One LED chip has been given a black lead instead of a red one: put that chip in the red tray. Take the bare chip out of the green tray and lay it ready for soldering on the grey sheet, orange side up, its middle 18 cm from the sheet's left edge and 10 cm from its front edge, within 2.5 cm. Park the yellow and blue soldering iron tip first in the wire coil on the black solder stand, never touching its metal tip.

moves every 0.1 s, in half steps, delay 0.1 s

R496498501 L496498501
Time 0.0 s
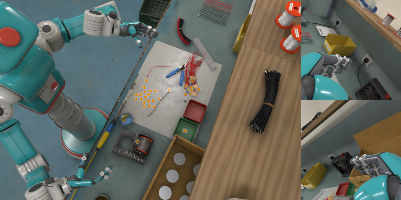C569 R467652263545503589589513455063t510492581i514569582m503570583r492570580l481569568e405688262 L501631349575518436439480423063t510508581i514431582m503430583r492430580l481431568e463656395

Lm500501500
Li499500500m500513499r500507501l500501501
R498500501 L498500501t500500499i497500499m500529490r500528496l501516505
Li497500498m501536475r501542478l504536497
Lt500500498i497500498m501526472r502533465l505540479
Lm501512480r501515470l503525470
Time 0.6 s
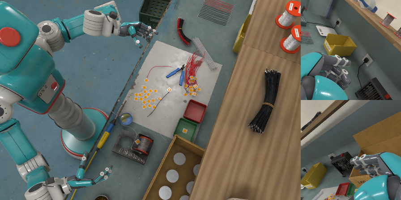C569 R467652263545503589589513455063t510492581i514569582m503570583r492570580l481569568e405688262 L501631349575518436439480423049t510507581i511432582m503465566r493467568l484459570e463656395

Lr500502486l501507477
Lm500501495r500500498l500500490
Lr500500499
L497500499m500500497
L504506492506504504500l500500499
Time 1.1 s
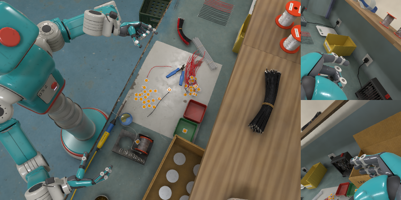C569 R467652263545503589589513455063t510492581i514569582m503570583r492570580l481569568e405688262 L501631349575518436439480423046t510507579i510431580m504471550r493474546l486475542e463656395

L513518481516508511500r500500499e505494490
L521532470527512516500r500500499l500500499e506488487
L527548461537514521500r500500499e508482485
L533560459544516525500r500500499l500500499e510480480
Re503498501 L537566465547518528500e509474476
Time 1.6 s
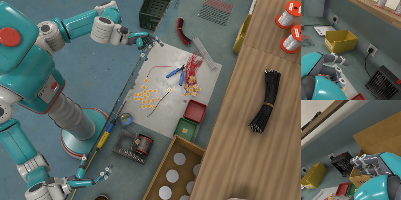C569 R467652263545503589589513455063t510492581i514569582m503570583r492570580l481569568e405688262 L507640342565542437435488425046t510507579i510431580m504471549r493474544l486475540e464654393

Re502498499 L539570477551516532500e507472477
L540570493550512530500e504468475
L541564509547508527500e503470478
L540552525544504523500e501470478
L538538538538502519500e500470481
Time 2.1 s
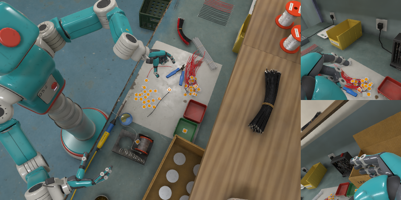C569 R467652263545503589589513455063t510492581i514569582m503570583r492570580l481569568e405688262 L517659339542580457428501431046t510507579i510431580m504471549r493474544l485475540e465646388

L534526544532498513500e499476484
L527514542524496509500e497478486
L518506536517496507500e498484488
L508500525509498503500e499490492
L501500510
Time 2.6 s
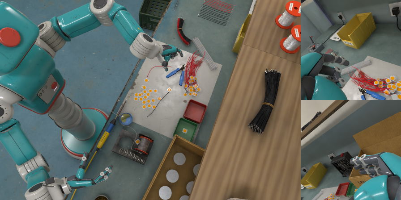C569 R467652263545503589589513455063t510492581i514569582m503570583r492570580l481569568e405688262 L525664350534591478429510431046t510507579i510431580m504471549r493474544l485475540e464640385

hold
hold
L496498501
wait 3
L494498502
hold
hold
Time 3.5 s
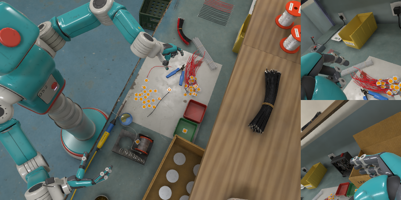C569 R467652263545503589589513455063t510492581i514569582m503570583r492570580l481569568e405688262 L525664350534592478429510431046t510507579i510431580m504471549r493474544l485475540e464639386

hold
L496500501
L496502501
L496506501e508520493
R497496503 L496510501e509530495
Re511504494 L497516503e509534495
Re513506494 L499518503e508534493
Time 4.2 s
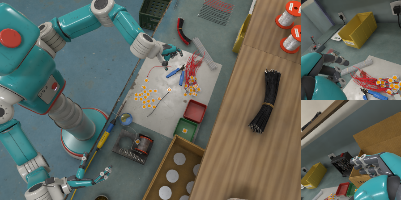C569 R467652263545503589589513455063t510492581i514569582m503570583r492570580l481569568e406689261 L525666350534592478429510431046t510507579i510431580m504471549r493474544l485475540e464643386

R498498501e513508494 L498522501e508536493
Re514508491 L496526501e508540493
Re514508491 L496528501e508544493
Re515510489 L496532501e508546493
R496496501e515510489 L496534501e508548493
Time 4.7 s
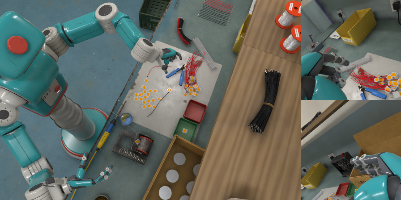C569 R467652263545503589589513455063t510492581i514569582m503570583r492570580l481569568e408691259 L525672350534592478429510431046t510507579i510431580m504471549r493474544l485475540e466652386

Re518510490 L496536501e508552493
Re518510490 L498538501e508554493
Re518510490 L498542501e508556493
Re518510490 L496544501e508556493
Re518510490 L496544501e508556493
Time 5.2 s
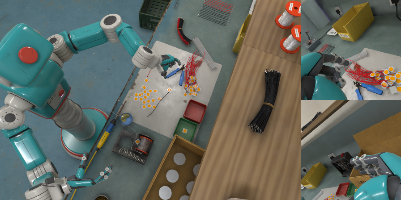C569 R467652263545504589589513455063t510492581i514569582m503570583r492570580l481569568e412694256 L525682350534592478429510431046t510507579i510431580m504471549r493474544l485475540e467666386

Re518510492 L496544501e510558492
Re519508494 L496546501e510560492
Re517508494 L498546501e510560492
Re515508495 L499546503e510558492
Re516506497 L496546501e508558493
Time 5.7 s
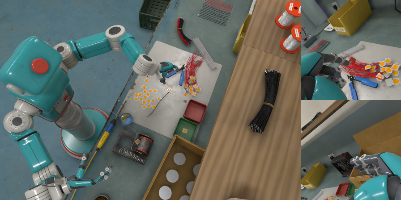C569 R467652263545504589589513455063t510492581i514569582m503570583r492570580l481569568e416697254 L525695350534592478429510431046t510507579i510431580m504471549r493474544l485475540e469681387

Re514506497 L496546501e508556493
Re515506499 L496544501e510556492
Re515506499 L498542501e509558491
Re513504502 L498540501e509558491
Re511504503 L496540501e509554491
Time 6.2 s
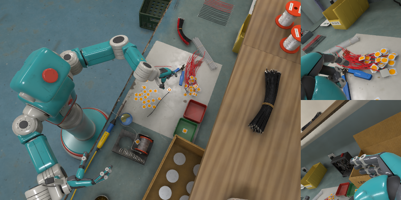C569 R467652263544504589589513455063t510492581i514569582m503570583r492570580l481569568e419698253 L525707350534592478429510431046t510507579i510431580m504471549r493474544l485475540e471696386

R496500501e509504503 L496536501e509550491
Re510504505 L496534501e509550491
Re508504506 L498530501e509546491
Re506502504 L498528501e508540491
Re506502504 L496524501e507536489
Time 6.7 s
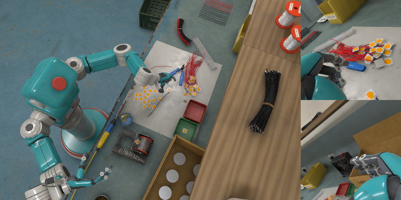C569 R467652263544504589589513455063t510492581i514569582m503570583r492570580l481569568e421698253 L525716350534592478429510431046t510507579i510431580m504471549r493474544l485475540e473709386

Re506504504 L496522501e506534492
R498502501e504504505 L498518501e507530489
L498514501e507524489
L496508501e505520490
L496504501e503516491
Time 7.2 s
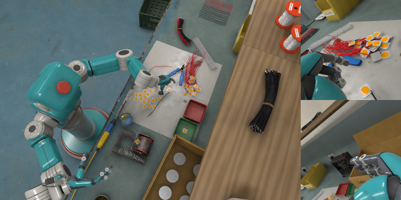C569 R467652263544504589589513455063t510492581i514569582m503570583r492570580l481569568e422698254 L525722350534592478429510431046t510507579i510431580m504471549r493474544l485475540e474717384

Le503510491
hold
hold
hold
Le500492500
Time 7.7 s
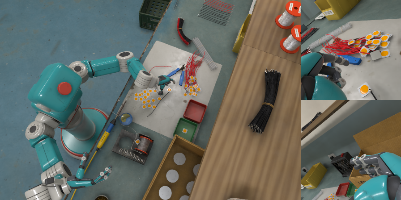C569 R467652263545504589589513455063t510492581i514569582m503570583r492570580l481569568e422698255 L525722350534592478429510431046t510507579i510431580m504471549r493474544l485475540e474720384

Le498480507
Le496466514
Le494464515
Le494462513
Le496462508
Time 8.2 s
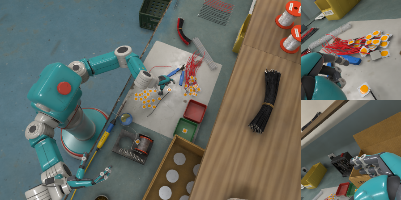C569 R467652263544504589589513455063t510492581i514569582m503570583r492570580l481569568e422698255 L525722350534591478429510431046t510507579i510431580m504471549r493474544l485475540e473714387

Re503502503 Le495464504
Le492464503
Le492462501
Le494466496
Le494472496
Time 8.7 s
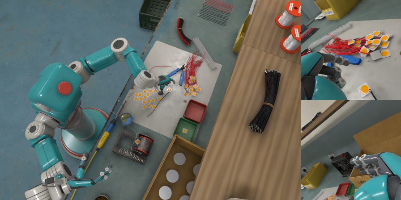C569 R467652263544504589589513455063t510492581i514569582m503570583r492570580l481569568e422698255 L525722350534591478429510431046t510507579i510431580m504471549r493474544l485475540e470704389

hold
hold
hold
L498500501507514496500t500496498i500507495
L496500501512532492500t500488493i500511493
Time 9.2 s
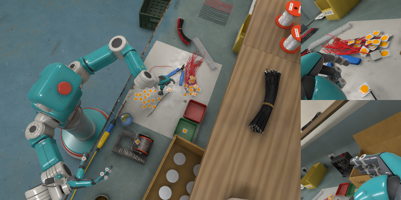C569 R467652263544504589589513455063t510492581i514569582m503570583r492570580l481569568e422698255 L525722350534591478428511431046t510507579i510431580m504471549r493474544l485475540e469700390

L496500501518548490500i500511493
L499498503523560486500t500490495i501510497
L498498501528572482500t500494499i500500499
L496500501529580480500t500491498i501507498r500500499l501500499
L496500501529582480500t500496499i500503499l501500500
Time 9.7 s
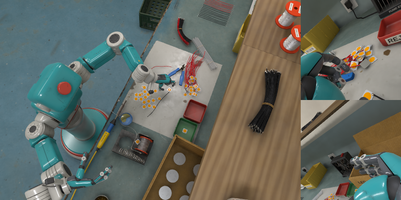C569 R467652263544504589589513455063t510492581i514569582m503570583r492570580l481569568e422698255 L524722350534592479407530480024t510492573i510445573m504471549r493474544l485475540e466703398

L498498501530580482500t500493498i501510498m500500499l501500499
L498498501528574482500t500501500i500500501m501500500l500499500
L498500501523564486500m500500501
L498500507511546501500m500500501r500500501
L499500511499528517500
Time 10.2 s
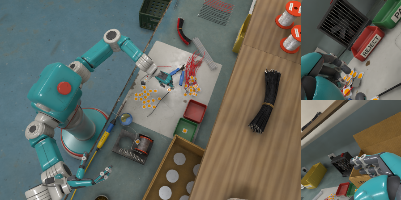C569 R467652263544504589589513455063t510492581i514569582m503570583r492570580l481569568e422698255 L524723351533592478420539546018t510489572i511450573m504472549r493474543l486474539e461707404

L498500513494520525500l500501500e510488486
L497500511492518528500
L497500511491518528500
L497502511491520530500
L496502512491520530500
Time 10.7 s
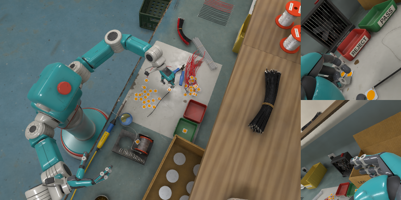C569 R467652263544504589589513455063t510492581i514569582m503570583r492570580l481569568e422698255 L524723354506595468422524558019t510490572i511449573m504471549r493474544l486475539e463706402

L496502512492518528500
L497502511494516525500
L497500509493514523500
hold
L496500499499504504500
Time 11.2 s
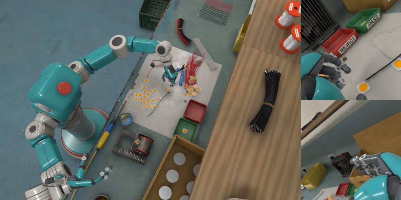C569 R467652263545504589589513455063t510492581i514569582m503570583r492570580l481569568e422698255 L524724357479590463428511568019t510490572i511449573m504471549r493474544l486475539e468706395

L496500499
L496498499500500500500
hold
L499506496504500499500
L508520491510500499500
L512532485515502499500
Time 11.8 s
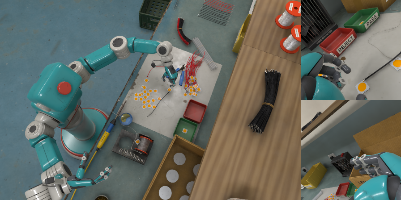C569 R467652263544504589589513455063t510492581i514569582m503570583r492570580l481569568e422698255 L524725356478591465428510569019t510490572i511449573m504471549r493474544l486475539e469706393

L513534483515502501500
L508532487513500500500
L502526493508500499500
L497522499
L497516499
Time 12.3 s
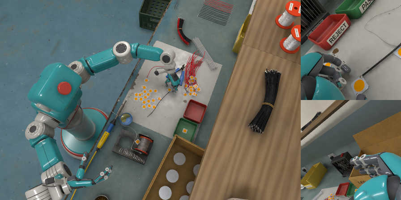C569 R467652263544504589589513455063t510492581i514569582m503570583r492570580l481569568e422698255 L527733354477594474429502570019t510490572i511449573m504471549r493474544l486475539e472707388

L496510499
hold
L496504499t500500501
Lt500495501i500505500
hold
Lt500495501i500505500
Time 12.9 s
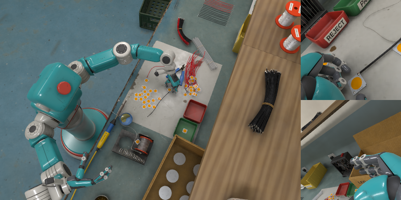C569 R467652263544504589589513455063t510492581i514569582m503570583r492570580l481569568e422698255 L527735354478594474429502570018t511489571i511450573m504471549r493474544l486475539e472708387

Lt500496501i500505501
hold
Li501505501
Lt500497500i501505500
Lt500497500i501505500
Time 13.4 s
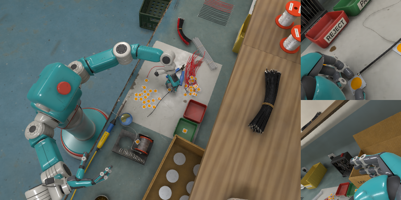C569 R467652263544504589589513455063t510492581i514569582m503570583r492570580l481569568e422698255 L527735354477594474429502570010t512484572i511457573m504471549r493474544l486475539e472708387

Lt499500500i500501499
Lt499497499i500504498m500500499r500499499
Lt500495499i501505498m500500498r500500498l501500498
Lt500494499i501506498
Lm500500498r500500498
Lm500500498r500500498l501500498
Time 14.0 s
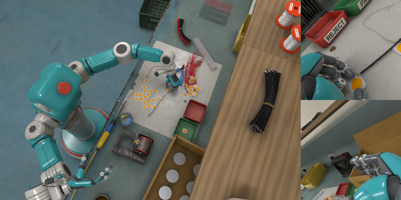C569 R467652263544504589589513455063t510492581i514569582m503570583r492570580l481569568e422698255 L527735354477594474429502570009t512484571i512459573m504471548r493474542l486475538e472708387

hold
hold
L496494501m500500498r500500498
L496486501
L496480499t500495499i500505498m500500498l500499499
L494480500t500496499i500503498m500499499r500499499l500499500
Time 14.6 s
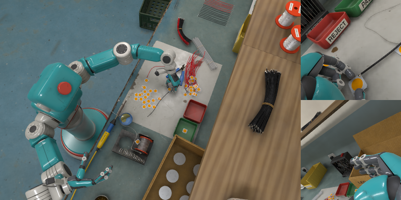C569 R467652263544504589589513455063t510492581i514569582m503570583r492570580l481569568e422698255 L528733354477594474429502570009t511484572i512459573m504471544r494474539l487475536e472708387

L494480500r500499500
L494480500m500500501
L496480499497492497500
L496478499492484496500
L496472499489476493500
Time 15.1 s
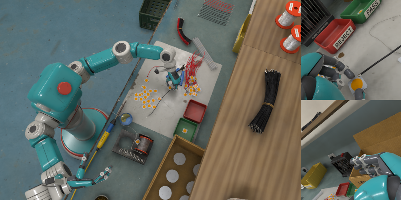C569 R467652263544504589589513455063t510492581i514569582m503570583r492570580l481569568e422698255 L528728354480594472426504568009t511484572i512459573m504471544r494473539l486474536e472706387

L497468499487472492500
L499466496486468490500e482486527
L500466494486468490500e484488522
L504470488484468491500e488494515
L511474482484468491500
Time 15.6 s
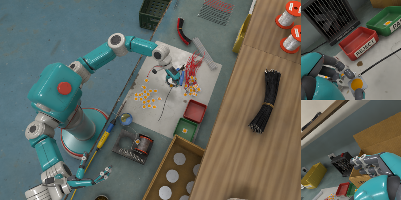C569 R467652263544504589589513455063t510492581i514569582m503570583r492570580l481569568e422698255 L529720352496591458412517545009t511484572i512459573m504471544r494473539l486474536e467703396

L519482475484466491500
L527490466486466490500
L532496458484468489500
L536500450484468489500
L538504449484466491500
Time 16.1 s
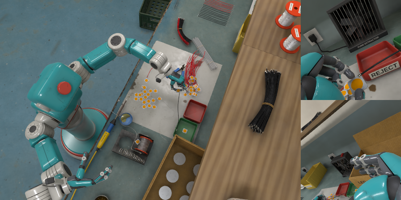C569 R467652263545504589589513455063t510492581i514569582m503570583r492570580l481569568e422698255 L537717344518583448406530514009t511484572i512459573m504471544r494473539l486474536e467702394

L538504449484466491500
L540506449484468491500e525492429
L540510449486470490500
L537512452489472491500
L530514458489476493500
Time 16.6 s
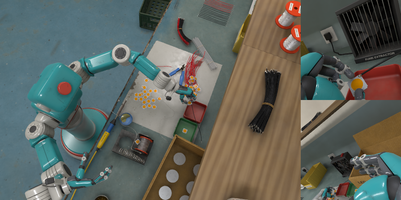C569 R467652263545504589589513455063t510492581i514569582m503570583r492570580l481569568e422698255 L549719330540574446409538484009t511484572i512459573m504471544r494473539l486474536e473699379

L521514470490482495500
L513510481492488496500
L506504492
hold
L494500502
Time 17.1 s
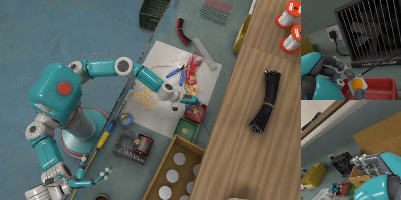C569 R467652263545504589589513455063t510492581i514569582m503570583r492570580l481569568e422698255 L554721324549570447413539471009t511484572i512459573m504471544r494473539l486474536e476704367

hold
Li501503500
hold
hold
Lt501495498i500505498
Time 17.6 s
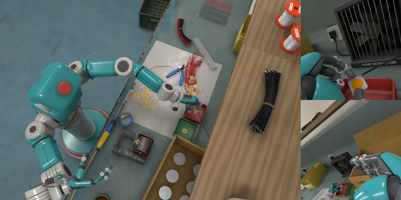C569 R467652263545504589589513455063t510492581i514569582m503570583r492570580l481569568e422698255 L554721324549570447413539471008t511483572i512459574m504471544r494473539l486474536e476704367

hold
hold
hold
hold
hold
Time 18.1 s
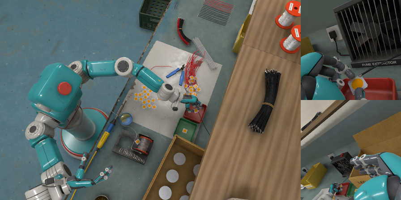C569 R467652263544504589589513455063t510492581i514569582m503570583r492570580l481569568e422698255 L554721324549570447413539471008t512483572i511459574m504471544r494473539l486474536e476704367

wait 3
L498516501500498500500
L502530499
L501534497
L497528499
L496522501
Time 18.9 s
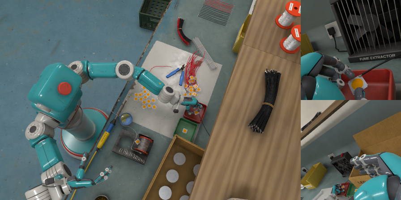C569 R467652263545504589589513455063t510492581i514569582m503570583r492570580l481569568e422698255 L556726323549570448413539470008t512483572i511459574m504471544r494473539l486474536e476707365

L496520501t500497499i501504498
L494512502t500499500i500501500
Lt500501500i500499500
Lt500504500i500496500
Lt499506500i499494499
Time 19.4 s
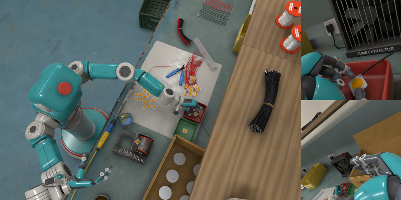C569 R467652263544504589589513455063t510492581i514569582m503570583r492570580l481569568e422698255 L556730323549570448413539470009t512484572i511458574m504471544r494473539l486474536e477709364

Li499493499m500500502r500500501l500500501
Lm500500503l500500502
Lt499501500m500500503r500500501
Lm500500503r500500501l500500502
Lr500500501
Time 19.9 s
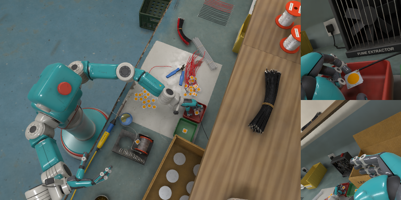C569 R467652263544504589589513455063t510492581i514569582m503570583r492570580l481569568e422698255 L556730323549570448413539470018t511489572i510451573m504471547r494473541l486474537e477709364

Li500501500r500500501
Lr500500501l500500501
Lr500500501
Lr500500501
Lr500500501
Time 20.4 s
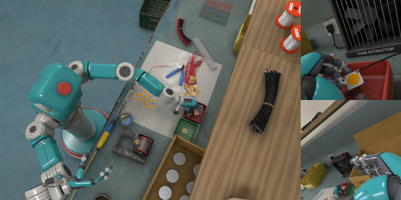C569 R467652263544504589589513455063t510492581i514569582m503570583r492570580l481569568e422698255 L556730323549570448413539470018t510489572i511452573m504471549r494473542l486474539e477709364

L492500503r500500501
L491500503
hold
hold
L492500503
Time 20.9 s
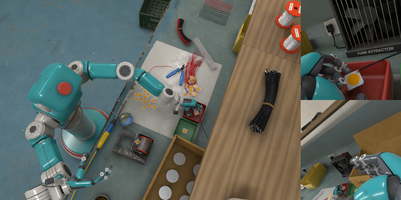C569 R467652263544504589589513455063t510492581i514569582m503570583r492570580l481569568e422698255 L556730323549570448413539470018t510489572i511452573m504471549r494473543l486474539e477709364

hold
hold
hold
L489476504
L484454503t499502501i500497500
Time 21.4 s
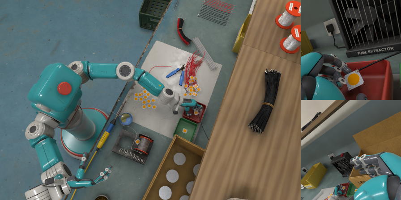C569 R467652263544504589589513455063t510492581i514569582m503570583r492570580l481569568e422698255 L556730323549570448413539470018t510489572i511452573m504471549r494473543l486474539e477709365

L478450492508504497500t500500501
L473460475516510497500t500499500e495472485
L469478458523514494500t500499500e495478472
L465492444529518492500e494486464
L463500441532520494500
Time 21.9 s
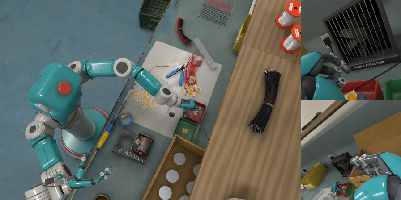C569 R467652263544504589589513455063t510492581i514569582m503570583r492570580l481569568e422698255 L551721317548575453412545482019t510489572i511449573m504471549r494473543l486474539e475702365

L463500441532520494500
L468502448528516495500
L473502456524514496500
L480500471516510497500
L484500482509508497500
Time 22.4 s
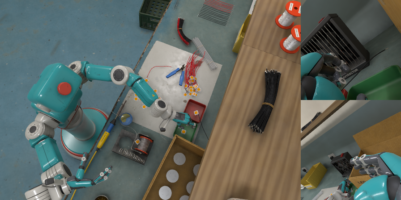C569 R467652263545504589589513455063t510492581i514569582m503570583r492570580l481569568e422698255 L544721303545583466414550508019t510489573i511449573m504471549r494473543l486474539e474700355

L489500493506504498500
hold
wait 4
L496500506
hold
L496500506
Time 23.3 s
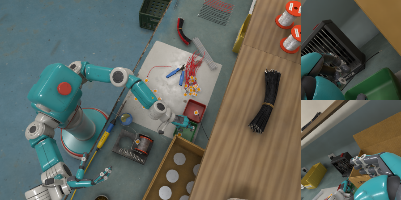C569 R467652263545504589589513455063t510492581i514569582m503570583r492570580l481569568e422698255 L543721301545584468414550512019t510489573i511449573m504471549r494473543l486474539e473700353

hold
hold
L505514509499498504500
L513530515500498506500
L510538511500498506500
L501536508
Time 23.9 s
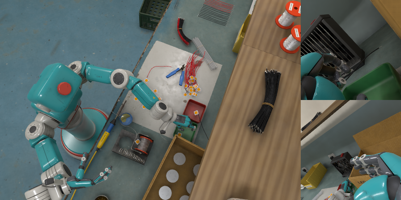C569 R467652263545504589589513455063t510492581i514569582m503570583r492570580l481569568e422698255 L545725302543585469413548511019t510489573i511449573m504471549r494473543l486474539e474703352

L493528504500500500500
L491520505
L482510510
L471506514
L467504515
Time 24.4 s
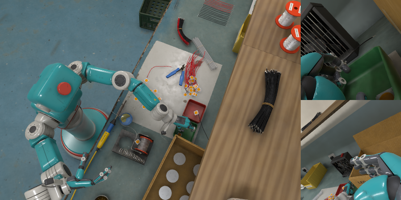C569 R467652263545504589589513455063t510492581i514569582m503570583r492570580l481569568e422698255 L545731303542585469412547511017t511487572i511449573m504471549r494473543l486474539e474705353

L467504515t499505500
L469504515
L473500513t498507500
L484484509t498508500
L493468504500500500500
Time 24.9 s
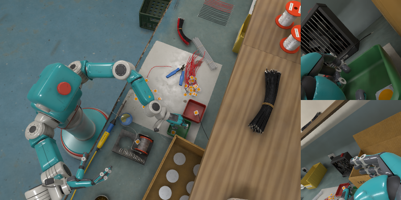C569 R467652263544504589589513455063t510492581i514569582m503570583r492570580l481569568e422698255 L537731306542585469412547511016t511486572i511449573m504471549r494473543l486474539e475701362

L490462501499504509500t499502500
L481468500496508518500t500498500
L474476498494510527500
L472482497494510532500t501498500
R499500503 L470486497494512532500
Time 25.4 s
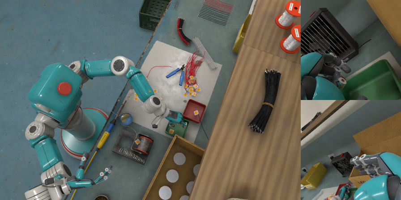C569 R467652263544504589589513455063t510492581i514569582m503570583r492570580l481569568e422698255 L534724306530589466408537514021t510491572i511449573m504471549r494473543l486474539e474696364

L470488499495512529500
L474488498496510527500
L477490499495510523500
L483494499497506516500
L488496502497504509500
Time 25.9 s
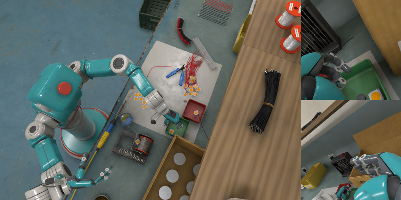C569 R467652263544504589589513455063t510492581i514569582m503570583r492570580l481569568e422698255 L527720304503591460403513522020t510490572i511449573m504471549r494473543l486474539e473696364

hold
hold
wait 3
L498500501
hold
hold
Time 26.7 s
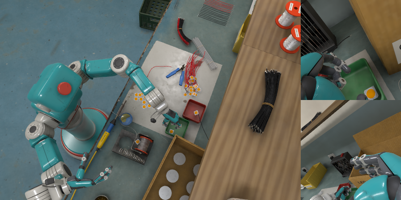C569 R467652263544504589589513455063t510492581i514569582m503570583r492570580l481569568e422698255 L526720304499591458403510524020t510490572i511449573m504471549r494473543l486474539e474697364

hold
Lt500500501i500499501
Lt500502505i499496506
Lt500509509i499489509
Lt500515508i499485507
Lt500514504i501488502
hold
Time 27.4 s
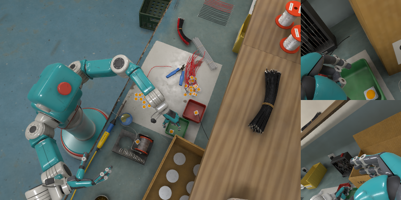C569 R467652263544504589589513455063t510492581i514569582m503570583r492570580l481569568e422698255 L526720304499591458403510523039t510501582i509434582m504471549r494473543l486474539e474697364

Lt500504500
hold
hold
L498500501503500501500t499487501i499511500
L500502500503502501500t499486501
L502504499503504501500
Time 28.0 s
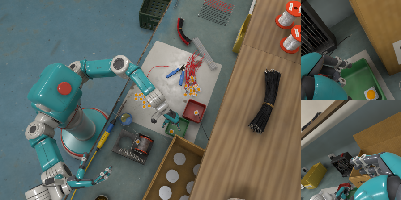C569 R467652263544504589589513455063t510492581i514569582m503570583r492570580l481569568e422698255 L527720304498591459403509524035t510501583i510440584m504471549r494473543l486474539e474697363

L504506501504504501500t500497500i501500500
L504506501t501492499i501507500m500500498r500500498l500500499
L502506499504504499500t500499500i500502500m500500501r500500501l500501500
L502504499504504499500t500501500m500500501r500500501
L504504501504504501500t500503500m500500501
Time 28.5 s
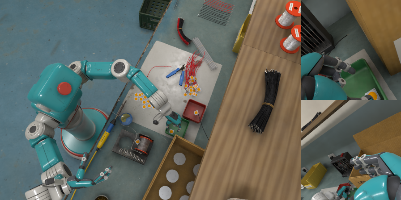C569 R467652263544504589589513455063t510492581i514569582m503570583r492570580l481569568e422698255 L528722303497593462404508527021t510491582i510447583m504471549r494473543l486474539e474698360

L503504501504502501500
L501504502
L499502503502502499500
L499504503
L497512503503502501500
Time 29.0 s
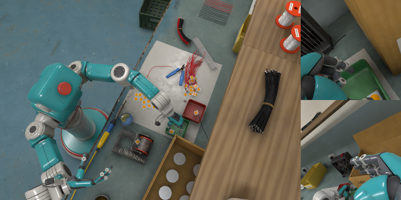C569 R467652263545504589589513455063t510492581i514569582m503570583r492570580l481569568e422698255 L530723303496594465405507530024t510493582i510446583m504471549r494473544l486475539e474700356

L497520503502500506500
L495524504502500506500
L494524502502500506500
L495522504
L495516504501500502500
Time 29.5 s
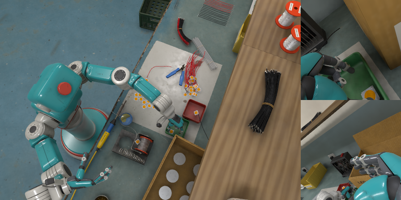C569 R467652263545504589589513455063t510492581i514569582m503570583r492570580l481569568e422698255 L531728302491594467405502530024t510493582i510446583m504471549r494473544l486475539e474703353

L493514504501500502500
L493512504
L493508504
hold
Lt499500500
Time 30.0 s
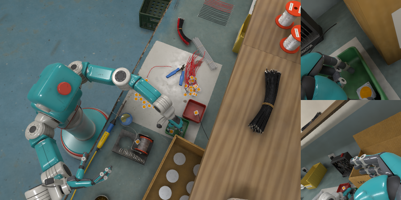C569 R467652263544504589589513455063t510492581i514569582m503570583r492570580l481569568e422698255 L530731302490594467405501530024t511493582i510446583m504471549r494473544l486475539e474704353

Lt499495500i500505500
hold
L495502504500500500500i500505500
Lt499495500i500506500
Lt499495500i500506500
Li500506500
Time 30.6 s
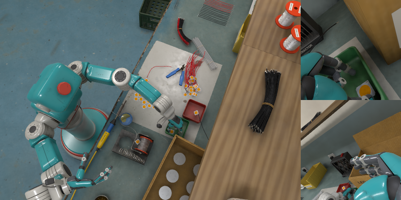C569 R467652263544504589589513455063t510492581i514569582m503570583r492570580l481569568e422698255 L530731302490594467405500530019t511489582i510450583m504471549r494473544l486475539e474704353

Lt499495500i500507500
Lt499495500i500508500
Lt499495500i500508500
Lt500494499i501509499
Lt500494500i501510499
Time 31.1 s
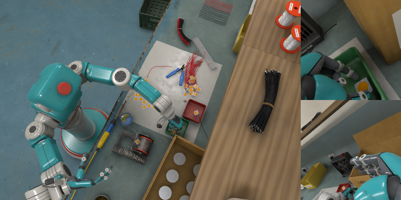C569 R467652263545504589589513455063t510492581i514569582m503570583r492570580l481569568e422698255 L531731302490594467405501530009t510483582i510457584m504471549r494473544l486475539e474704353

Li501509499
Lt500496500
Lt500496499i501507498
L494504502t500491497i502511496m500500498r500500498l501499499
Ll501500498
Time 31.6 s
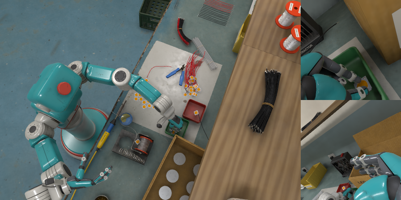C569 R467652263545504589589513455063t510492581i514569582m503570583r492570580l481569568e422698255 L530731302490594467405500530002t511479583i511464584m504471549r494473544l486475539e474704353

Lm500500498l501500498
Lm500500498r500500498
Lm500500498l500500498
hold
Lm500500498r500500498
hold
L495500504
L493492504m500500498r500499499l500499499
L491484503
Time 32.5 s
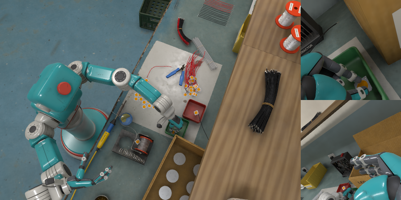C569 R467652263544504589589513455063t510492581i514569582m503570583r492570580l481569568e422698255 L531731302490594467405500530002t511480582i511464584m504471544r494473539l486474535e474704353

L489478506t500494498i501508497
L488480508t500495498i501507497m500500501
L486482509r499500501l500500501
L484478509m500500502
L482470515r500500501
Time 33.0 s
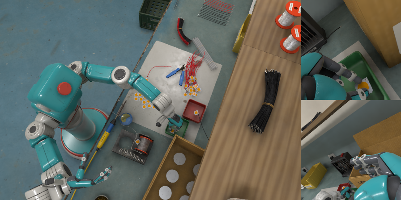C569 R467652263544504589589513455063t510492581i514569582m503570583r492570580l481569568e422698255 L529726303490594467405500530003t510482582i511465583m504471543r494472539l486473535e474702354

L480466517
L482470516
L485480513
L492490507e497492497
hold
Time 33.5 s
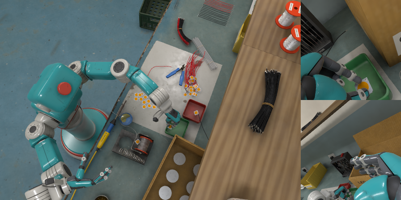C569 R467652263544504589589513455063t510492581i514569582m503570583r492570580l481569568e422698255 L526719306490594467405500530004t510482582i511465583m504471545r494472540l486473536e474698360

hold
L495500504
hold
hold
L492500522500492500500
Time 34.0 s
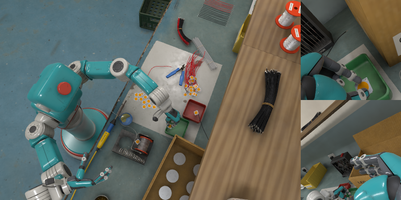C569 R467652263544504589589513455063t510492581i514569582m503570583r492570580l481569568e422698255 L526719306490594467405500530004t510482582i511465583m504471545r494472540l486473536e473696360

L491500541502484499500
L486502566502476499500
L484502583502470499500
L484504596502466499500
L483504601503464501500
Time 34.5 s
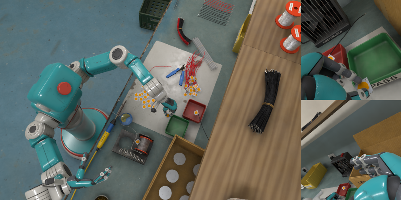C569 R467652263544504589589513455063t510492581i514569582m503570583r492570580l481569568e422698255 L524719320497595467401501511004t510482582i511465583m504471545r494472540l486473536e472694373

L483506601504464501500e476496567
L483508601504464501500
L483510601504462499500
L482512599502462499500
L484514596504464501500
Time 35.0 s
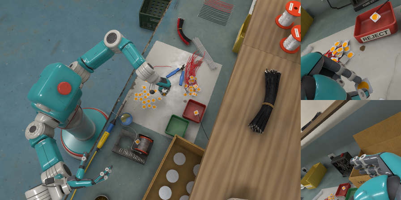C569 R467652263544504589589513455063t510492581i514569582m503570583r492570580l481569568e422698255 L520722347508595471402501478004t510482582i511465583m504471545r494472540l486473536e465694393

L484514592504466501500e479534545
L485512581504470499500e483538537
L487512570502474499500
L491508554502478499500
L492506540502484499500
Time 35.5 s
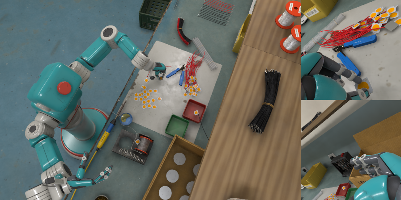C569 R467652263544504589589513455063t510492581i514569582m503570583r492570580l481569568e422698255 L517725368515596476412502452004t510482582i511465583m504471545r494472540l486473536e459703405

L492506528503490501500
L494508521501492502500
L496510514500494500500
L497512511
L496512508502498499500
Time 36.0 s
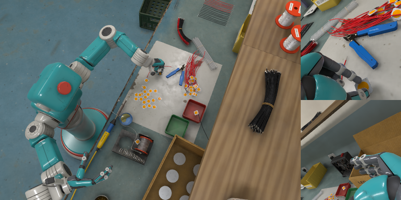C569 R467652263544504589589513455063t510492581i514569582m503570583r492570580l481569568e422698255 L516727374516596478416502445004t510482582i511465583m504471545r494472540l486473536e456706408

L497514503
L498516501
L498516501l500500501
Lt500497499i500501499m500500501r500500501
L496502499t500503500i499491501m500500503l500501502
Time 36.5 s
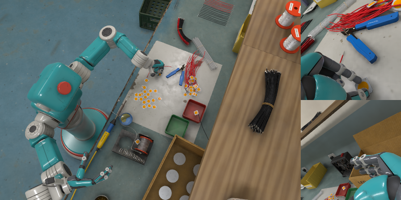C569 R467652263544504589589513455063t510492581i514569582m503570583r492570580l481569568e422698255 L516732375517596479417502444003t510481582i511465583m504471545r494472540l486474536e456707409

Lt500508500i499485500m500500504r500500501
Lt500509500i499485500m500500501r500500501l500501502
Lt499510500i499489499m500500501r500500501
Lt499508500i500496499m500500501r500500501
Lt499507500i500499500r500500501
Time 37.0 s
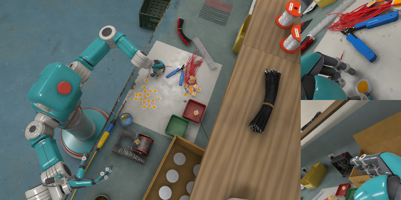C569 R467652263544504589589513455063t510492581i514569582m503570583r492570580l481569568e422698255 L516732375517596479417502444018t511488582i510448583m504471548r494472542l486475539e456708409

Li500501500r500501502l500499501
Lt499504501
Lt498503501
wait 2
R496498501 L497498499
R496490501e501494502 L497492499t498502500e505494496
R496480501 L498482501499500498500e503488497
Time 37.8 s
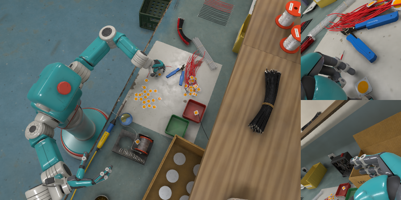C569 R467652263544504589589513455063t510492581i514569582m503570583r492570580l481569568e422698255 L516732375517596479417502444021t510491582i510449582m504471549r494473544l486474540e456707409

R494472502e499474504 L496472501t500498500e503478497
R494464502499500498500e500466506 L496462501t501497500e503470495
R496456499e498456507 L498454501e504458494
R497450499e496448508 L498448501e504454492
R496442501e495440510 L497442499e504452492
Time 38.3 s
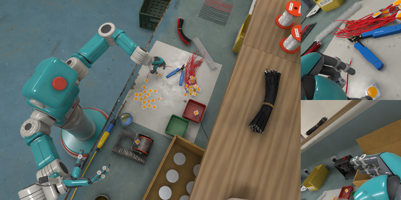C569 R466644263544504589589512455063t510492581i514569582m503570583r492570580l481569568e421690256 L516724375517596478417502444020t509490582i510449582m504471549r494473544l486474540e456701409

R496442501e496440512 L496442499e504454492
R496448501e495444510 L498446501e504454492
R497456499e496454508 L497454499e504458494
R497456499e496452508 L497454499e504458494
R498456501e498454507 L497456499e503458495
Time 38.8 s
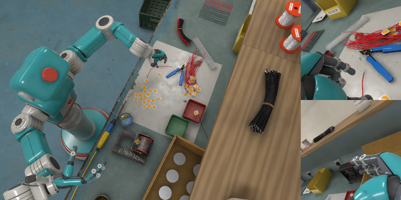C569 R466630263544504590589512455063t510492581i514569582m503570583r492570580l481569568e420675258 L516710375517596478417502444020t510490582i510449582m504471549r494473544l486474540e456690408

R496456501e498454507 L498454501e503458495
R496454501e498452507 L498454501e503458495
R496454499e496450508 L498452501e503456495
R497456499e496454506 L496454499e503458495
R498456501e496454506 L496454499e503458495
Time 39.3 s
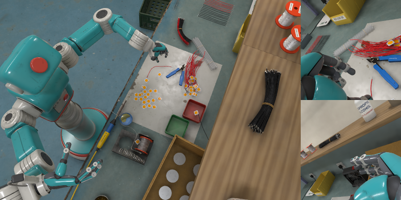C569 R466618263544504590589512455063t510492581i514569582m503570583r492570580l481569568e418662260 L516698375517596478417502444020t510490582i510449582m504471549r494473544l486474540e455678408

R496454501e497452505 L497454499e504458492
R496454499e498450507 L498452501e504456492
R497452499e496446508 L498450501e504456492
R498452501e496448508 L497452499e504456492
R496452501e496448508 L497452499e504456492
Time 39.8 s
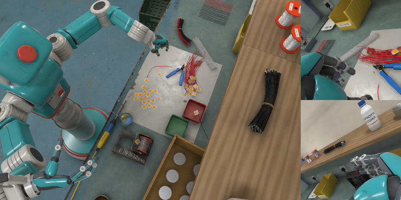C569 R466606263544504590589512455063t510492581i514569582m503570583r492570580l481569568e417649261 L516686375517596478417502444020t510490582i510449582m504471549r494473544l486474540e455667407

R496456501e498452507 L497454499e504458492
R496458501e498452507 L497456499e504462492
R498460501e497456505 L497458499e504464492
R497458499e497454505 L496458501e504462492
R496456499e497450505 L496454501e504460492
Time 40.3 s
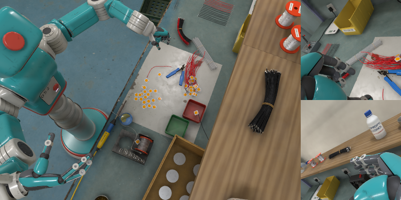C569 R467594263544504590589512456063t510492581i514569582m503570583r492570580l481569568e416636262 L516674375517596478417502444020t510490582i510449582m504471549r494473544l486474540e455656406

R496456501e498450507 L496454499e506462492
R496462501e499458504 L497458499e506466492
R498470501e503468501 L497468499e504470492
R497478499503500501500e504478501 L497478499e504478492
R496486499 L497486499e506492492
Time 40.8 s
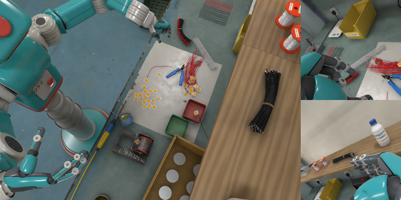C569 R467584263544504590589512455063t510492581i514569582m503570583r492570580l481569568e416625263 L516664375517596478417502444020t510490582i510449582m504471549r494473544l486474540e455647406

R496496501500500500500 Le506504492
hold
L496498501500500500500
L496498501
hold
Rt500503501i500497501m500496500r500497500l500498501
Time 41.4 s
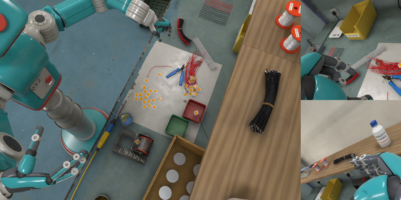C569 R467582263544503590589513456063t510492581i514569582m503570583r492570580l481569568e416623263 L516663375517596478417502444020t510490582i510449582m504471549r494473544l486474540e455646405

R493514504496500501500t500510501i500490501m500495500r500494500l500495503
R492532509492500503500t500514503i500493502r500494500l500496502
R491558516487498504500t500504500i500497500m500495500r500495500l500496502
R489582523481496506500t500500499i500499499m500495500r500495500l500496502
R487598525475496508500i500500499m500495500r500495500l500496501
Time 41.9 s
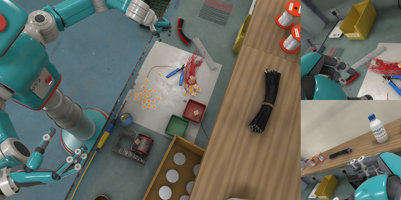C569 R466592265544511589589512455050t510503583i514562584m503563583r492563580l482563571e418631261 L516662375517596478417502444020t510490582i510449582m504471549r494473544l486474540e455646405

R486604528473496509500t500500499m500496500
R487606530473494509500t500502500i500499499m500497500
R487606530473494509500e478582492
R487606530473496509500t500502500i500496500e468576492
R486606528473496509500t500513499i500495500m500496499
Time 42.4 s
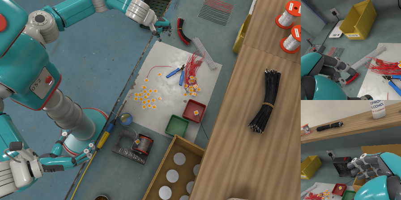C569 R464620273539535586590508456046t510503582i514560583m503558583r492559580l482559571e416654259 L516662375517596478417502444020t510490582i510449582m504471549r494473544l486474540e455646405

R486606528473494509500t500501500i500499500m499500500
R489606529475494508500m500501500
R489606529475496508500t500494500
R489606529473496509500
R488606527473496509500
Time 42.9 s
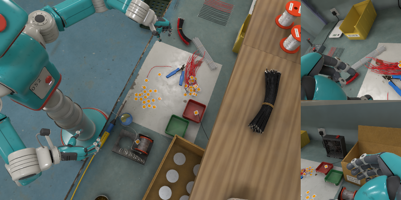C569 R461649280532556576591505458043t510505582i514558583m503558582r492559580l482559571e406672260 L516662375517596478417502444020t510490582i510449582m504471549r494473544l486474540e455646405

R488606527473496509500
R488606527473496509500
R489606529473494509500
R489606529475494508500
R489606529475496508500
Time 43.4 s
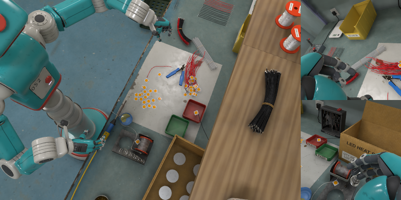C569 R458677287524575562592502461044t510504582i514558583m503558582r492559580l482559571e394685265 L516662375517596478417502444020t510490582i510449582m504471549r494473544l486474540e455646405

R489608529475496508500e464532537
R489606529473496509500
R488602527475496508500
R489594525477496506500
R492576520480498504500
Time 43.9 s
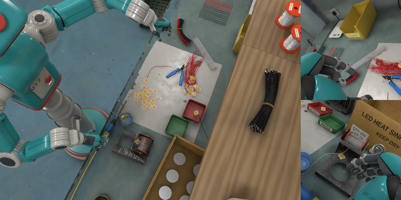C569 R456705294516588544593501464044t510504582i514558583m503558582r492559580l482559571e384692274 L516662375517596478417502444020t510490582i510449582m504471549r494473544l486474540e455646405

R492556515487498504500
R494534508491498503500
R495520504
R496510501498500501500
hold
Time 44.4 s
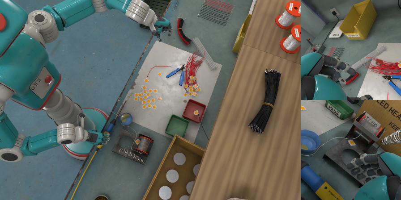C569 R455717297513593535594500466044t510504582i514558583m503558582r492559580l482559571e381695279 L516662375517596478417502444020t510490582i510449582m504471549r494473544l486474540e455646405

hold
hold
hold
R497498499
R497496497
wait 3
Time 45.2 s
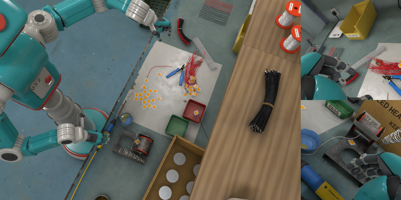C569 R455717297513593535594500466044t510504582i514558583m503558582r492559580l482559571e381695279 L516662375517596478417502444020t510490582i510449582m504471549r494473544l486474540e455646405

Re505496490
R498498501e509482463
Re515470444
Re518462441
R496500499e522460446
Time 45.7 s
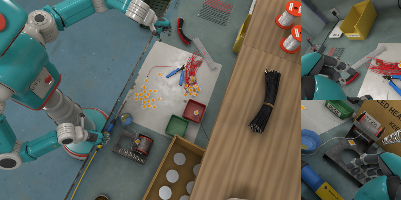C569 R455717297513593535594500466044t510504582i514558583m503558582r492559580l482559571e382691272 L516662375517596478417502444020t510490582i510449582m504471549r494473544l486474540e455646405

Re524458452
Re526458458
Re528458463
Re525466473
hold
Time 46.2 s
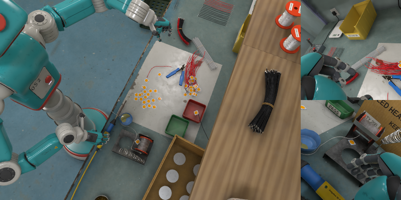C569 R455717297513593535594500466044t510504582i514558583m503558582r492559580l482559571e388681260 L516662375517596478417502444020t510490582i510449582m504471549r494473544l486474540e455646405

hold
hold
R497508505492500503500
R499518511485502507500
R501528515478502510500
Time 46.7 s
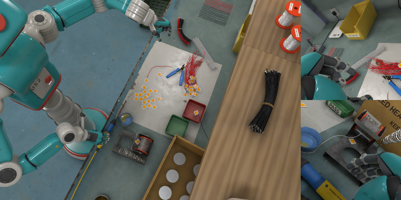C569 R454718297512594532594500466044t510504582i514558583m503558582r492559580l482559571e390679259 L516662375517596478417502444020t510490582i510449582m504471549r494473544l486474540e455646405

R501532516473502509500
R499530515477500508500
R498526513481500506500
R498522507487500504500
R497520505492500503500
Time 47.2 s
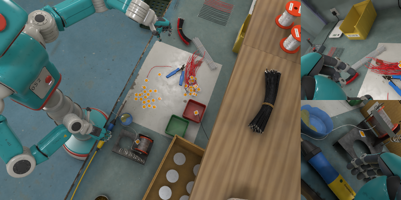C569 R455726301505599513594500465044t510504582i514558583m503558582r492559580l482559571e395685266 L516662375517596478417502444020t510490582i510449582m504471549r494473544l486474540e455646405

R499520503496500501500e511502507
R498520501
R497520499
R496518499
R497510499
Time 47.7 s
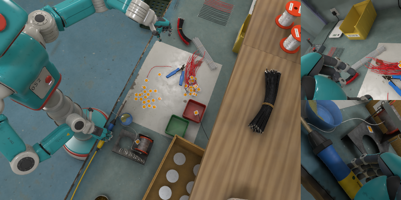C569 R455731301504599510594500465044t510504582i514558583m503558582r492559580l482559571e397686268 L516662375517596478417502444020t510490582i510449582m504471549r494473544l486474540e455646405

hold
hold
Rt500505500i500495500m500495501r500495500l500495501
Rl500493501
Rt500505500i500495500m500495500r500495500l500493500
Rt500504500i500495500m500495500r500495500
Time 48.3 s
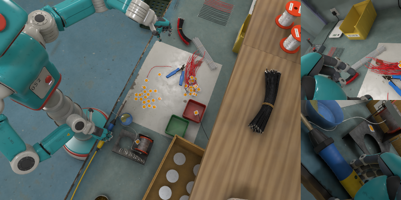C569 R455732301504599510594499465038t510508582i514554583m503556583r492554580l482554572e397686268 L516662375517596478417502444020t510490582i510449582m504471549r494473544l486474540e455646405

Rt500504500i500495500m500495500r500495500l500496500
Rt500504500i500495500m500495500r500495500l500494500
Rt500504500i500495500m500495500r500495500l500494500
Rt500504500i500494500m500495500r500495500l500495500
Rt500505500i500494500m500495500r500495500l500495500
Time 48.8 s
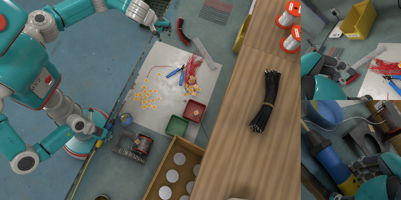C569 R455732301504599510594499465026t510513582i514547583m503551583r492547580l482546572e397686268 L516662375517596478417502444020t510490582i510449582m504471549r494473544l486474540e455646405

Rt500505500i500494500m500495500r500495500l500495500
Rt500505500i500493500m500495500r500495500l500495500
Rt500500499i500499499m500495500r500495500l500495500
Rt500500499m500495500r500494500l500495500
Rm500495500r500500499l501500500
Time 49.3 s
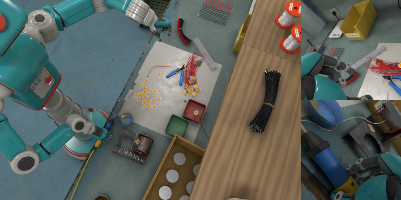C569 R455732301504599510594500465019t510515582i514543583m503545582r492540581l481538572e397686268 L516662375517596478417502444020t510490582i510449582m504471549r494473544l486474540e455646405

Rt500501500m500496500
Ri500501500m500496500
Rm500496500
Rt500504500m499500500r500501500
Rt501518495i500492498m500497498r500499500l500499500
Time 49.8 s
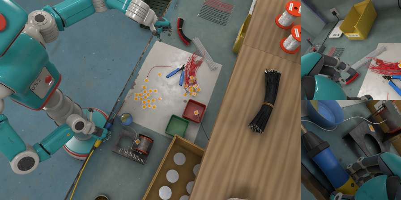C569 R455732301504599510594500465018t510514582i514544582m503541583r492541580l482539572e397686268 L516662375517596478417502444020t510490582i510449582m504471549r494473544l486474540e455646405

Rt503531487i499485495m500493497r500498499
Rt505535479i499481492m501489495r500496499l500498499
R497488499t504533480i499481491l501497499
R497476499t503532480i500479490m501487494r501496499
R498468501t501518489i499480490m500494498l500499500
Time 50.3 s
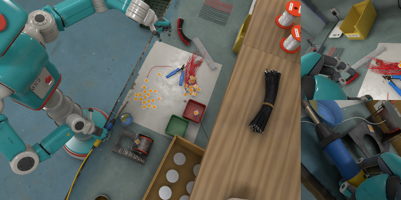C569 R455731301504599510594500465000t512532576i514538581m503533579r492538579l482538572e397686268 L516662375517596478417502444020t510490582i510449582m504471549r494473544l486474540e455646405

R498466501t501515492r500498500l500498500
R497470499i499481490
R497476499t502518490i499481490m500497499l501497499
R497486499m500497498r500498500
R497494499
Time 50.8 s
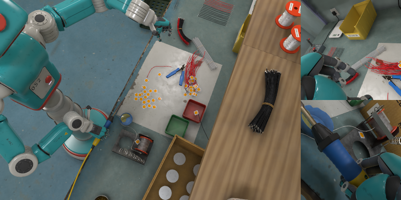C569 R455724301504599510594500465000t511531578i514537580m504531579r492535579l482537572e397685266 L516662375517596478417502444020t510490582i510449582m504471549r494473544l486474540e455646405

hold
Rm500497498r500498499
hold
R497496499503502503500
R495488497506506506500
R494480494514512510500t501519489m499496498
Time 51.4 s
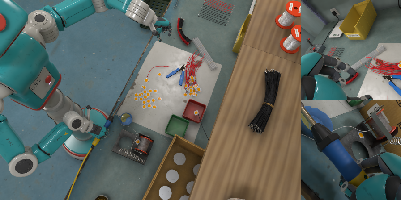C569 R455723301503599511593501464000t511530578i514536581m504530578r492532578l482536571e397684266 L516662375517596478417502444020t510490582i510449582m504471549r494473544l486474540e455646405

R492472488520516515500
R491468486525518517500t500518490i499482491l501498500
R491464486525520519500
R492464488525520519500
R490464489525520519500
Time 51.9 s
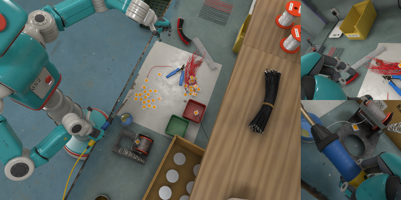C569 R453716299493596528586520453000t511530579i514536581m504530578r492532578l482536572e398681263 L516662375517596478417502444020t510490582i510449582m504471549r494473544l486474540e455646405

R489466487528520520500
R489466487528520520500
R489466487527520518500
R489466487525520519500i499482490m499496497l501497499e502482487
R490468489525520519500
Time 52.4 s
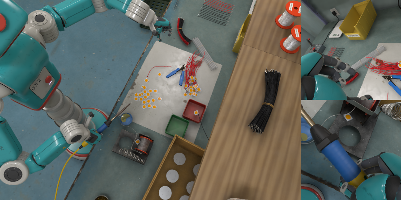C569 R451707296484584552571547447000t511530579i514536581m504530578r492532578l482536572e397678260 L516662375517596478417502444020t510490582i510449582m504471549r494473544l486474540e455646405

R490470489525520519500
R490472489527520518500
R488472489528520520500
R488472489526520521500
R488474489525520519500m500495496l502497499
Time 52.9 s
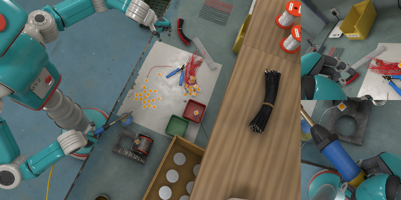C569 R449699294482565574551570450000t511530579i514536581m504529578r492532578l482535571e397675258 L516662375517596478417502444020t510490582i510449582m504471549r494473544l486474540e455646405

R489476491525520519500
R487476492525520519500
R487476492527520518500
R487478492527520518500t502519490m500497498l501498499
R487478492526520521500
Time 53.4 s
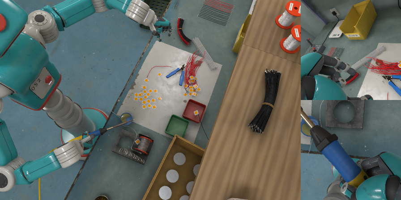C569 R447692292487543589529588461000t510530579i514536581m503528577r492532578l483534571e394674256 L516662375517596478417502444020t510490582i510449582m504471549r494473544l486474540e455646405

R487478492526520521500
R487480492525520519500t502520489i499482490l500499499
R487480494525520519500
R485480494527520518500
R485480494527522518500
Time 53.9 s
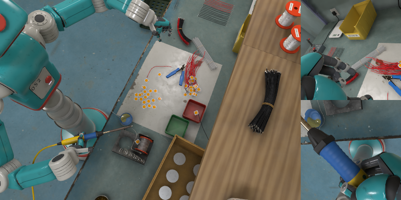C569 R444686290499520598506598480000t511530579i514536581m504528577r492532578l483533570e391673255 L516662375517596478417502444020t510490582i510449582m504471549r494473544l486474540e455646405

R485482494525522519500m500496497l499500500
R486482496526520521500
R486482496528520520500
R486480496527520518500
R485482494525520519500
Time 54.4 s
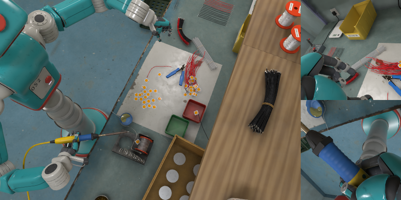C569 R442681289516497599487599505000t510530579i514536581m503528577r492532578l482534570e385673254 L516662375517596478417502444020t510490582i510449582m504471549r494473544l486474540e455646405

R486482496525520519500
R486480496525520519500
R486480496527520518500
R486482496527520518500
R487482498525518517500
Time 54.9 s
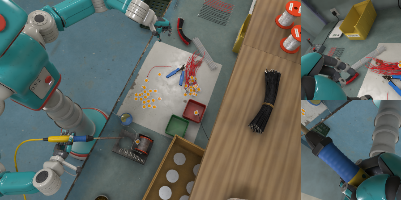C569 R439676287536479591474591532000t510530579i514536581m503528577r492532578l482533570e378671253 L516662375517596478417502444020t510490582i510449582m504471549r494473544l486474540e455646405

R487484498520516515500i498481489m500496497l500499500
R489486499516512511500
R492492501511508509500
R496494499506504504500
R496496499503502503500
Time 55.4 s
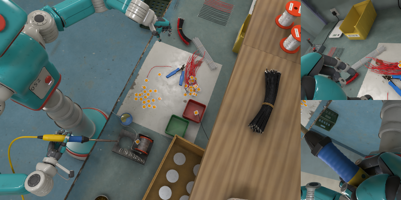C569 R437672286550469581468580550000t510530579i515535581m503528577r492532578l482533570e373669253 L516662375517596478417502444020t510490582i510449582m504471549r494473544l486474540e455646405

hold
Rl500498500
hold
hold
hold
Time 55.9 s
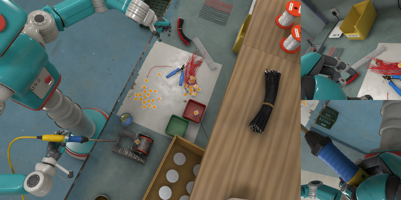C569 R437672286551469580467579552000t511530579i514535581m503527577r492532578l482532571e372669253 L516662375517596478417502444020t510490582i510449582m504471549r494473544l486474540e455646405

Ri498483490m500500501l501498500
R497500503
hold
hold
hold
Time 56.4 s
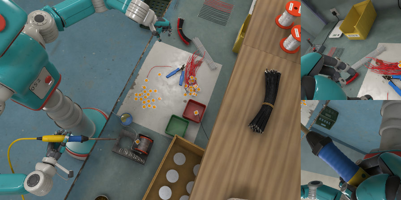C569 R437672286551469580467579552000t511530579i514535581m503528578r492532578l482530571e372669253 L516662375517596478417502444020t510490582i510449582m504471549r494473544l486474540e455646405

R499500503495508504500
R501500504491514509500
R503500503488518515500
R503500503489520516500
R503500503490516514500
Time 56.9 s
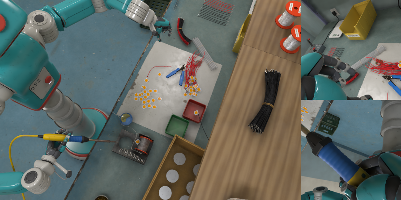C569 R438672287559477577467580550000t511530579i514535581m503528578r492532578l482530571e370666252 L516662375517596478417502444020t510490582i510449582m504471549r494473544l486474540e455646405

R501500502492512509500
hold
hold
hold
hold
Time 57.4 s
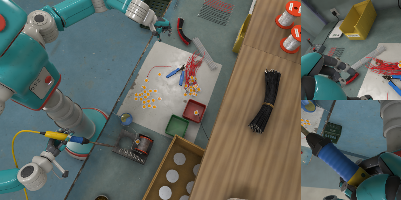C569 R439673287567485572465580549000t510530579i514535581m503528578r492532578l482530571e369663251 L516662375517596478417502444020t510490582i510449582m504471549r494473544l486474540e455646405

hold
R505502496501498502500
R513506494502496506500
R515508495t502520488i498482490l499500500
R515510499
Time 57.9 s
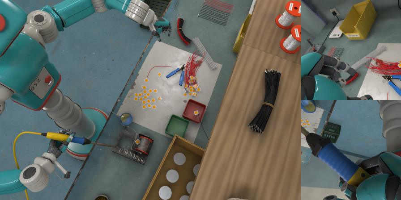C569 R441673286566486573463579549000t511530579i514535581m503528578r492532578l482530571e371665251 L516662375517596478417502444020t510490582i510449582m504471549r494473544l486474540e455646405

R515512501
R518512503499502503500
R522512503497506503500
R525512506495508504500
R530514507496508506500
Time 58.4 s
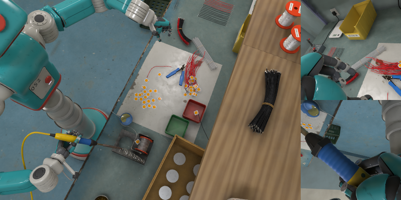C569 R446677286568488573462579549000t510530579i514535581m503528578r492532578l482531571e377669252 L516662375517596478417502444020t510490582i510449582m504471549r494473544l486474540e455646405

R532516506496508506500
R534518506494510506500
R534520506494510506500t503520488i498482489l501498499
R533520504494510506500
R532520502494508506500
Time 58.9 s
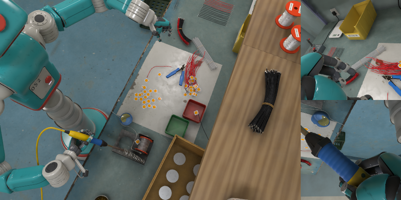C569 R455682288573495568462579548000t510530579i514535581m503528578r492532578l482531571e384673254 L516662375517596478417502444020t510490582i510449582m504471549r494473544l486474540e455646405

R532520502494508506500
R532520502496510506500
R529520499497508503500
R526522496497504503500
R525524492t501513494i499486493m500501501r500501501l499500500
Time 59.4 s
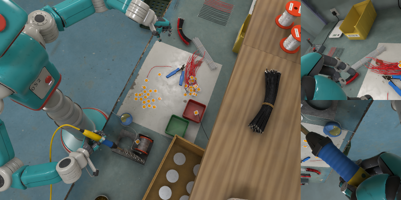C569 R465687288578501562462579547000t510530579i514535581m503528578r492532578l483530570e392675256 L516662375517596478417502444020t510490582i510449582m504471549r494473544l486474540e455646405

R524522490t501511495
R516518492500502500500
R509510497t502514494i499485492r500499500
R504504499
hold
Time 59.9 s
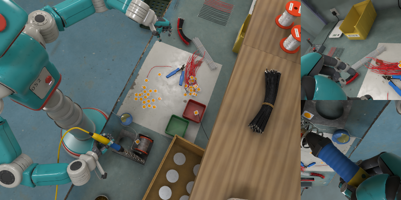C569 R471693286579503561461579547000t510529579i514535581m503528579r492533579l482531570e397677259 L516662375517596478417502444020t510490582i510449582m504471549r494473544l486474540e455646405

hold
hold
Rt501512494i499488494
Rt500505498i499495498
Rt500499500i500501500m500501500r500501500l500501500
Rt500497500i501503500m500503500r500503500l499503500
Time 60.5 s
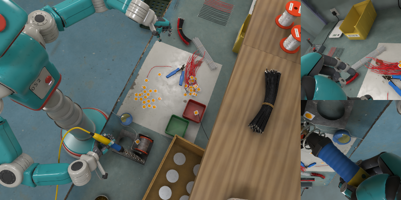C569 R471693286579503561461579547000t510529580i513535581m503528579r492532579l482531570e397677259 L516662375517596478417502444020t510490582i510449582m504471549r494473544l486474540e455646405

Rt500495501i501504500m500506501r500506500l499504500
Rt499481502i501517501m500520503r499519501l499521501
Rt499477502i500520501m500524504r500523502l499525502
Rt499481501i500516501
Ri499508500m500513501r500510500
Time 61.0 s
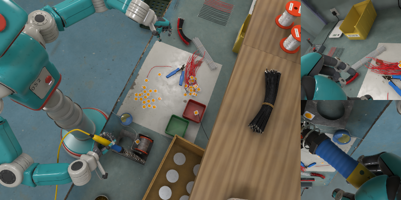C569 R471693286579503561461579547025t510513582i515551582m503546582r491549580l480549573e397677259 L516662375517596478417502444020t510490582i510449582m504471549r494473544l486474540e455646405

Rt500495500l502505499
Ri500502500m499505500r500502500
Ri500501500r500501500
R495500497
R482498489
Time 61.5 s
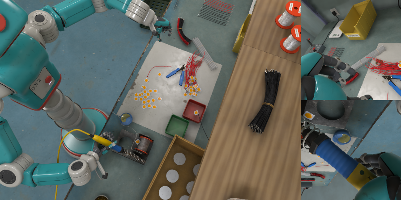C569 R471693286579503561461579547047t510502582i514559583m503559583r491559580l482560572e397677259 L516662375517596478417502444020t510490582i510449582m504471549r494473544l486474540e455646405

R467498477
R454494469
R449492467
R449478473
R454466482
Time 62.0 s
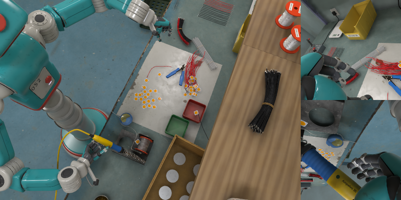C569 R463692280579503561461579547047t510502582i514559583m502560583r491560580l482560572e389675256 L516662375517596478417502444020t510490582i510449582m504471549r494473544l486474540e455646405

R463464489
R475472496
R487482498
hold
R496498501
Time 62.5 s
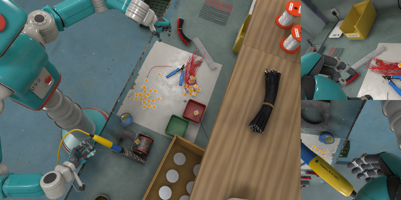C569 R455685277579503561461579547047t510502582i514559583m502560583r491560580l482560572e382670253 L516662375517596478417502444020t510490582i510449582m504471549r494473544l486474540e455646405

hold
hold
hold
hold
hold
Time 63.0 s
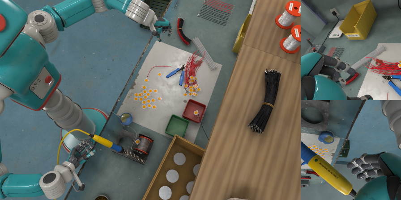C569 R455685277579503561461579547047t510502582i514559583m502560583r491560580l482560572e382670253 L516662375517596478417502444020t510490582i510449582m504471549r494473544l486474540e455646405

hold
hold
hold
hold
hold
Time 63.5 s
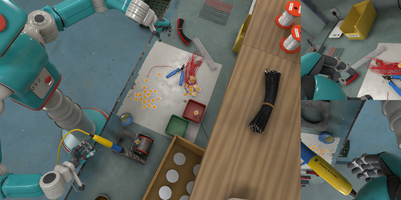C569 R455685277579503561461579547047t510502582i514559583m502560583r491560580l482560572e382670253 L516662375517596478417502444020t510490582i510449582m504471549r494473544l486474540e455646405

done
